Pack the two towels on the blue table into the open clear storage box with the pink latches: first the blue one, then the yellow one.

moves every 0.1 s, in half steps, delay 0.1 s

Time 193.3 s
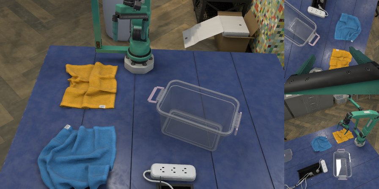C546 R492666485495594465412480458110

hold
R494510492497504500500
R486524480494508500496
R471546461490516499500
R458568443486522497497
R445586427480526498500
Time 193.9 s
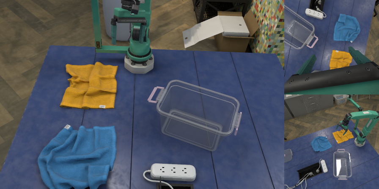C546 R488672480494592461409479464103

R439596419476530496497
R436602416473530496500
R435602415473530496497
R433604413473528496500
R432602415474528495497
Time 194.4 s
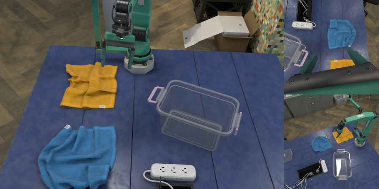C546 R477691464487585449404477487097

R433602413474526495500
R432602415473526496497
R433604413473524496500
R433604413473524496500
R435604415474522495500
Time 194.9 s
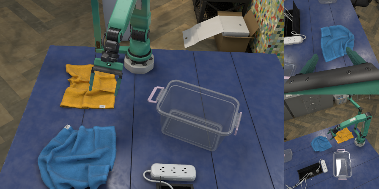C546 R464711447480576438402480507091

R438606415474520495495
R439606416476518496500
R441606415476516496500
R445606416479514496500
R449604420483512497500
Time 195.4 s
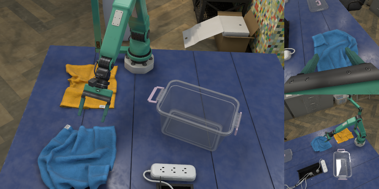C546 R452732430474566430403485521086

R459594430487508496500
R469576445
R481552462
R490528479497502500500
hold
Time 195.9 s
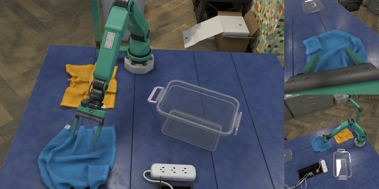C546 R447745420473563427404488526086

hold
R500502500
hold
hold
R497512494
R495530485
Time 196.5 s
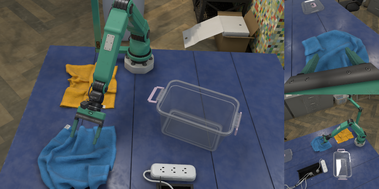C546 R446746420472563427404488526086

R490554473
R487576462
R487584462
R490582470
R493570482
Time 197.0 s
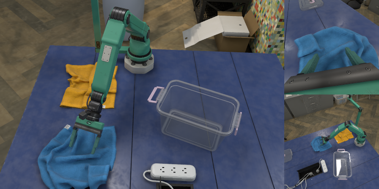C546 R444759413472563427404488526086

R497558492500500500478
R499542496
R499526499500500500460
R500512500500500500475
R499510501500500500490
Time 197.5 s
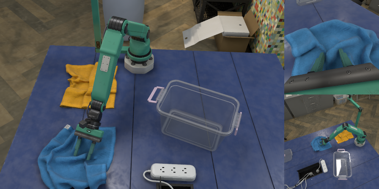C546 R444767412472562427404489526043

R499510501501500501490
R497510503501500501490
R497510503503500500490
R499510504503500500490
R499510504503500500490
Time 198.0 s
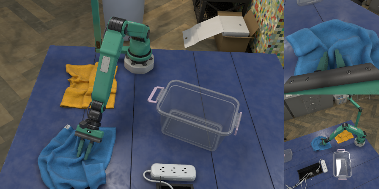C546 R444767412472562426404488526017

R499510504503500500492
R497510503503500500493
R497510503503500500495
hold
hold
R499492504
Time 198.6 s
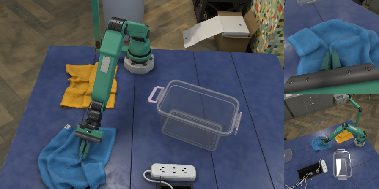C546 R444767412472562426404488526008

R499474504
R499438504
R499402501500500500500
R500374500
R500362500
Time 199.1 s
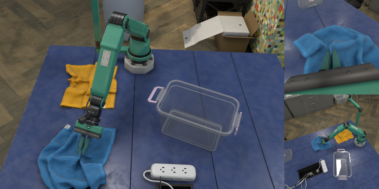C546 R444755412472562427404488526008

R500354500
R503352500
R507350501
R511350503500498500500
R520350505
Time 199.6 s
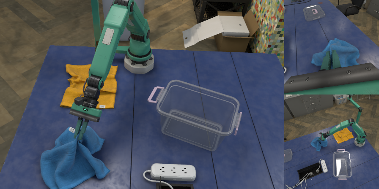C546 R444727413473563427404488526008

R528354508500496500500
R540356511500494500500
R550360515503492500500
R558362517503490500500
R568368521503490500500
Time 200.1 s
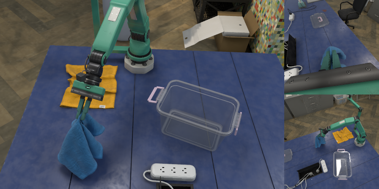C546 R451699415475563426403488522008

R577372524501488499500
R585378527501488499500
R594382527501486499500
R598388528503484500500
R600394529503482500500
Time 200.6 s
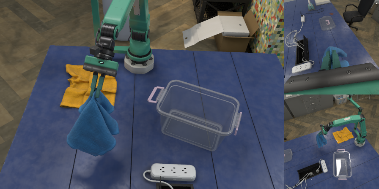C546 R467675420482564425402489514007

R595402528503482500500
R581418526501486499500
R564438517501488499500
R543462511
R523480505500496500500
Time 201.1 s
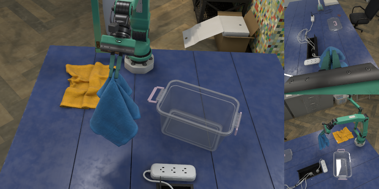C546 R482660425489565425401489505007

hold
hold
hold
hold
hold
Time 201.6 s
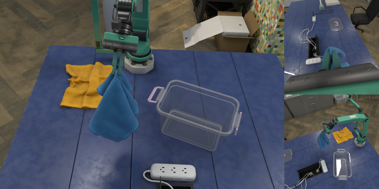C546 R483659425489565425401489504007

hold
R504500499
hold
hold
hold
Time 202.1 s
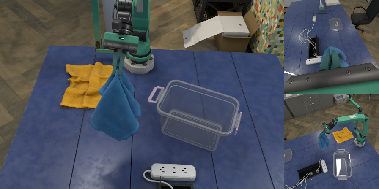C546 R483659425489565425401489504007

R520500505500496500500
R541500512500492500500
R571500521500486500500
R595500531503480500500
R621500539503476500500
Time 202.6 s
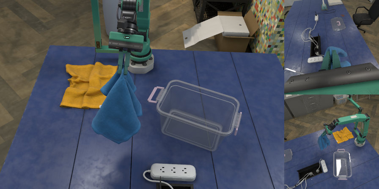C546 R491659427493565424401489499007

R638500544503472500500
R648500546501470499500
R654500548503468500500
R655502550503466500500
R656500551503466500500
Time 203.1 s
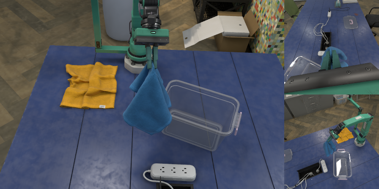C546 R518659436508566426403489479007

R656500551503466500500
R658500553503464500500
R658500553503464500500
R655500553503464500500
R644500547501468499500
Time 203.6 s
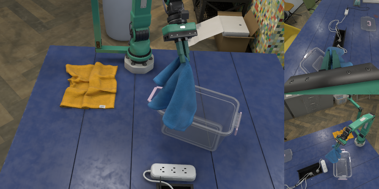C546 R547659446524568430410489458007

R628500543501472499500
R602502535501476499500
R578500528500482500500
R550500518500488500500
R528498511
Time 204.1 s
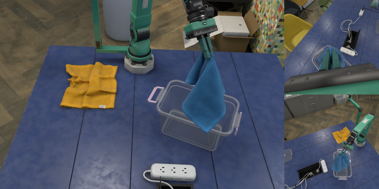C546 R566659452534568435417489445007

hold
hold
hold
hold
hold
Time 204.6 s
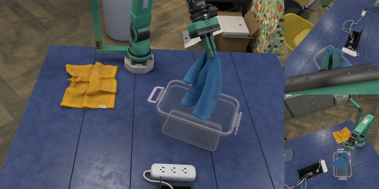C546 R567659453535568435418489444007

hold
hold
R504522504503498500500
R507546510506498503500
R510580513510496504500
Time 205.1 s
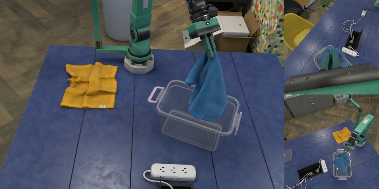C546 R568662453535569436418489444007

R510606515513496507500
R509628511519496510500
R506640506524498512500
R503648500526498514500
R501650499527500515500
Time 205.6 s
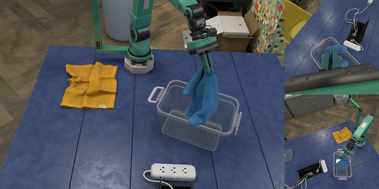C546 R569685454530578445419491442007

R500648497527500515500
R501646496526500514500
R501638493523500511500
R503632491519500510500
R503624489516500507500
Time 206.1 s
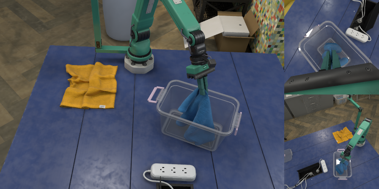C546 R569713453523588459420493441007

R504618487513500507500
R503612486510500504500
R504608484507500504500
R504604484506502503500
R505600486506502503500
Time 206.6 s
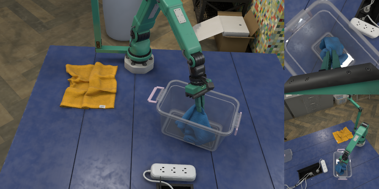C546 R569735450519592465420494440007

R505588486506502503500
R505572489
R504548493
hold
hold
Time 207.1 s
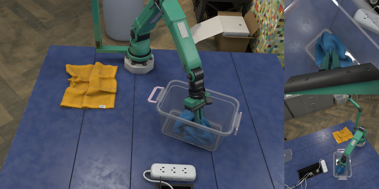C546 R570748448518593467419494441007

hold
hold
R501500501
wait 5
R503498503500500500540
R503498503500500500540
R501500501500500500540
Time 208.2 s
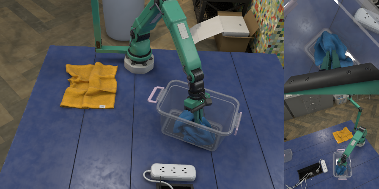C546 R570749448518593467419494441019

R501500501500500500525
hold
hold
R500500500
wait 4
R499500499
hold
hold
R499478501499500499500
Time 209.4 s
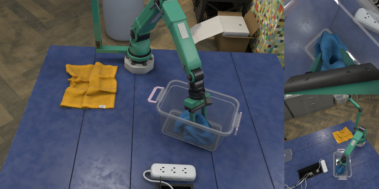C546 R570749448518593467419494441055

R499454501494500497500
R497416503489500495500
R497388503486500492500
R497366506481500490500
R496354507480500489500
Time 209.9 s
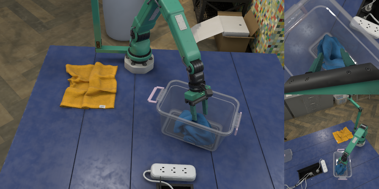C546 R569733448521589460419493441055

R489352512480500489500
R476356519481502490503
R448378536487506493500
R422406552493510496505
R396444567500516500500
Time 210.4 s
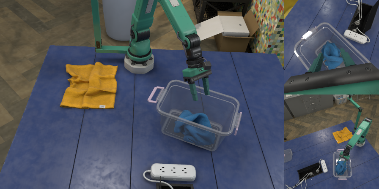C546 R563707453525583450417492444060

R381476574504518501503
R373500580509520503500
R368510581510522504500
R366516581513526504500
R366516581513528504505
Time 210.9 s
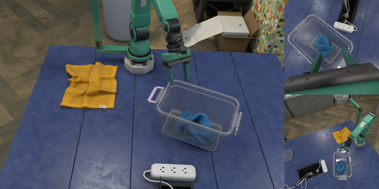C546 R540705468517585451411492456063

R364518580513530504500
R364518580513532504500
R363518582513536504500
R364516583513538501505
R363516584513542501500
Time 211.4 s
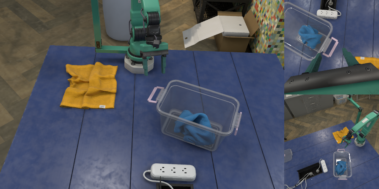C546 R514708484505589455403494475073

R364516583513546501500
R366516581513548501500
R367516580513550498504
R373516577513552498500
R375516574510552498500
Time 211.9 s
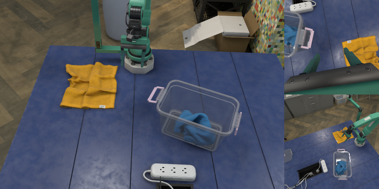C546 R490711499493592463400495506077

R380518573510552498500
R382522570510552498504
R384530568510552496500
R385540567510552496500
R384554563508552494500
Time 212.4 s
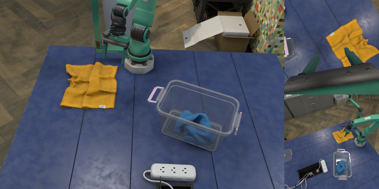C546 R468716512484595473408496539081

R384570557507550496503
R388590550507544496500
R397606540506536497500
R413618527504528496500
R428620514501520499500
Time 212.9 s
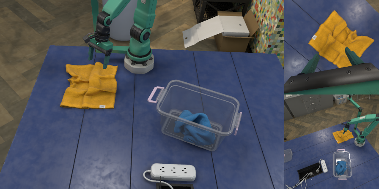C546 R449732520481596482422496563084

R448606505501512499500
R465584499
R480554498
hold
hold
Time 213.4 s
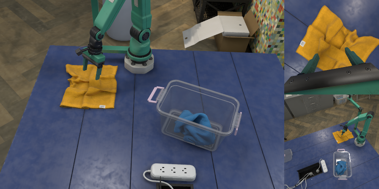C546 R442748520480597484426496567084

hold
hold
hold
R496520499
R493542496
R490568493
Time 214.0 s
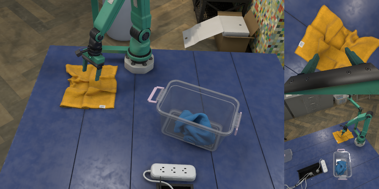C546 R441750520480597484426496567084

R490584490
R491586492
R494578494
R497562497
R500548500500500500480
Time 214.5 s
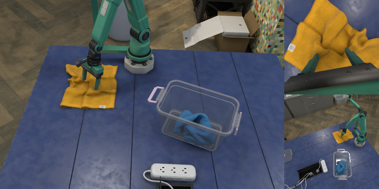C546 R440766519480597484426496567084

R500532500
R500518500500500500490
R499512501500500500490
R499512504500500500490
R499512504500500500490
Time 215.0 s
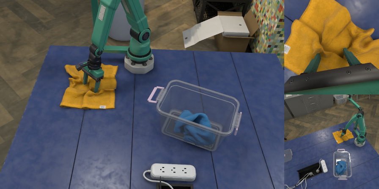C546 R440769518480597483426496567072

R497514506500500500490
R494514509500500500490
R496516510501500501490
R495514511501500501490
R493516513503500500490
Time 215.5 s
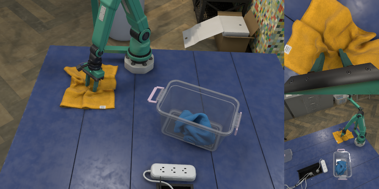C546 R440769517480596483426496567051

R495516511503500500490
R495514511503500500490
R496514513503500500490
R496514513503500500490
R496514513503500500490
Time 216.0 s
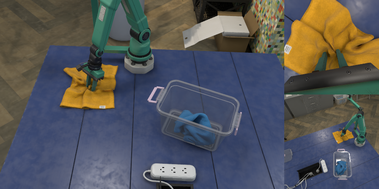C546 R440769517480596483426496567026

R496514510501500499490
R496514510501500499490
R497514509501500499491
R497514509501500499492
R499514507501500499494
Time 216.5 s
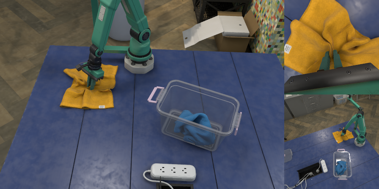C546 R440769518480596483426496567012

R499514507501500499494
R499514507501500499494
R499508507
R499494504
R494470503
R493434499
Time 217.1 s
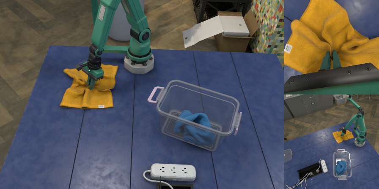C546 R440768518480597483426496567008

R489398495
R484370490
R484356488
R486352489
R488350486499498501500
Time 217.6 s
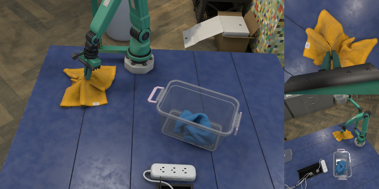C546 R437745516480597484426496567008

R494350483
R500350477496494504500
R508352472494492506500
R518354464492488509500
R529358458489484512500
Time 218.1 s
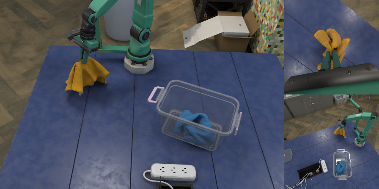C546 R437716512478595480424496564008

R540362450485480516500
R551366444482476519500
R563374435478472520500
R572380431475468520500
R582388426472466520500
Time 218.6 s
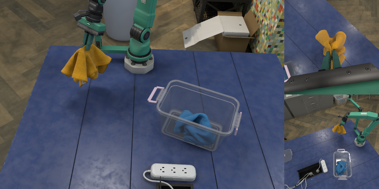C546 R446690502471589465415493552008

R588396424472464520500
R591402424469464520500
R591408426469464517500
R585416432469468515500
R573430445475474512500
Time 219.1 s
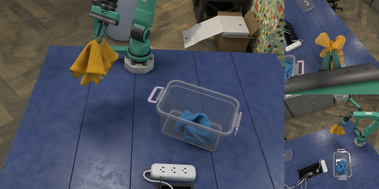C546 R462671488471576442406490533008

R554450458482480507500
R535470475
hold
hold
hold
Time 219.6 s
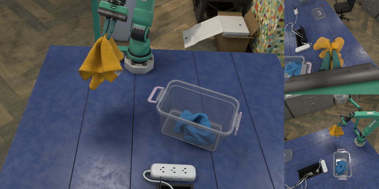C546 R469664483474570434404489526008

hold
hold
hold
hold
R503502500499498501500
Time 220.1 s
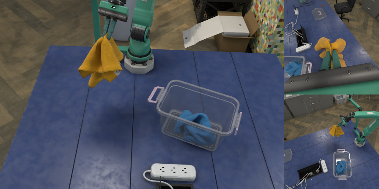C546 R469664483474570434404489526008

hold
hold
R501500499
hold
hold
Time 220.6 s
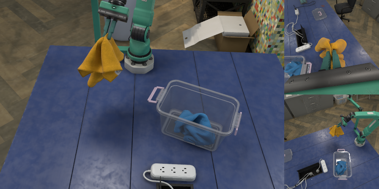C546 R469665483474570433404489525008

hold
R504498499
R521498493500494500500
R542498485500486500500
R573496476500478500500
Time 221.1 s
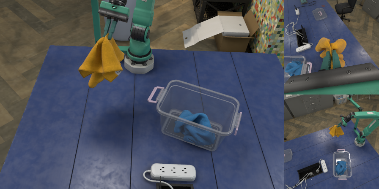C546 R471664482476570433403489523008

R598494467500468500500
R624494461499462499500
R642492457499456499500
R653492454499454499500
R659492453499452499500
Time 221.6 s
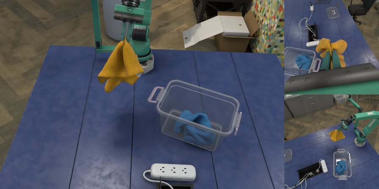C546 R493663475492570429401489500008

R660492452499454499500
R662492453499454499500
R662492453499456499500
R663492455499458499500
R663490455499462499500
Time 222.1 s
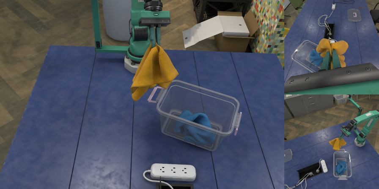C546 R523662465513569429405489472008

R662490456499464499500
R662490456499466499500
R658492458499468499500
R646494461499472499500
R631494465499476499500
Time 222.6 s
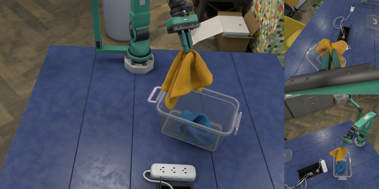C546 R552660457528569433413489452008

R606494474499480499500
R580496480499486499500
R549498489
R527498495
hold
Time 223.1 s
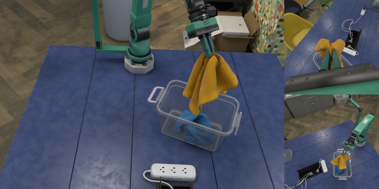C546 R566659453534569436417489445008

R507498501499498499500
hold
hold
hold
hold
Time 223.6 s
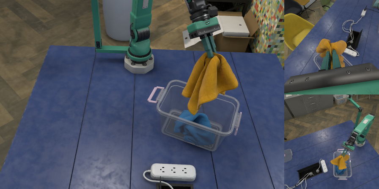C546 R567659453535568435418489444008

R501520501503498503500
R501544501506498503500
R501580501511498505500
R503606503516500507500
R503626503519498510500
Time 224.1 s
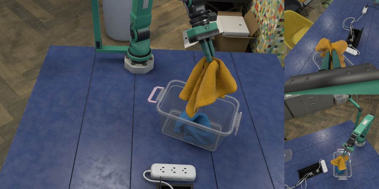C546 R567669453533572439418489444008

R501636504520498511500
R501640504520498511500
R501642504520498511500
R501640504520500511500
R501640504520500511500
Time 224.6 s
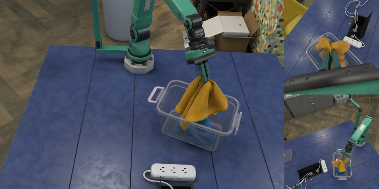C546 R567696453528581449419491442008

R501634501519500510500
R501628499516500507500
R499622496513500507500
R498616493511500505500
R497610489509502506500
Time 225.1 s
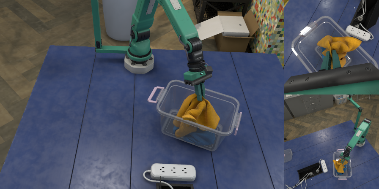C546 R567721452523588458419493442008

R498604487507502504500
R498600487506502503500
R497596489506502503500
R497584489506502503500
R497568492
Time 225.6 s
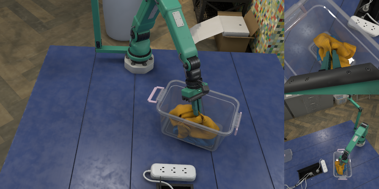C546 R566740450520590461418493442008

R500544494
R500524497
hold
hold
hold
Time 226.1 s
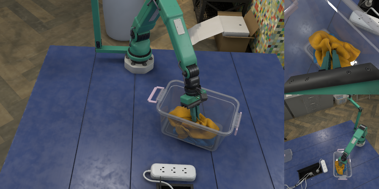C546 R566746449519590462418493443008

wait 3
R501500501500500500540
R501500501500500500540
R501500501500500500540
R503500500500500500540
R503500500500500500522
hold
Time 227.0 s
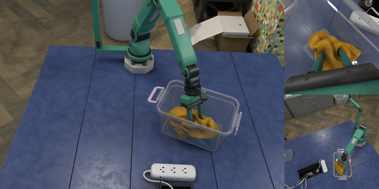C546 R566746449519590462418494443055

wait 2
R499494501
R499474501496500499500
R497444503491500494500
R499408504483500492500
R497380506480500489504
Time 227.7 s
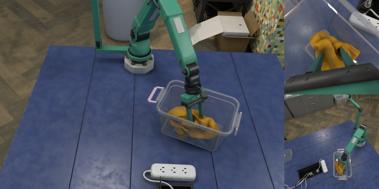C546 R566741449521589460418493443055

R496360510476500488500
R492352517474500486520
R486350526471500486500
R482354536471500486523
R477360544474500486500
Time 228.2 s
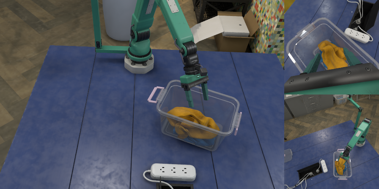C546 R565714452528579446417491444085

R475374549476500488515
R477400544480500489500
R481428537486500492500
R489460523
R495480511
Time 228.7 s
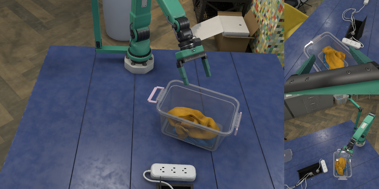C546 R561693460533568435417489446110

hold
R499498501
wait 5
R499498499
hold
hold
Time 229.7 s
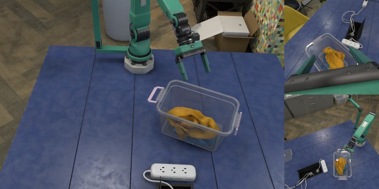C546 R560691461534567434417489446110

hold
hold
hold
hold
hold
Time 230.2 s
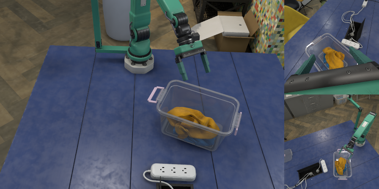C546 R560691461534567434416489446110

hold
hold
hold
hold
hold
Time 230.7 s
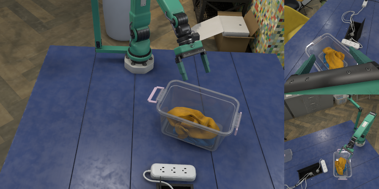C546 R560691461534567434416489446110

done
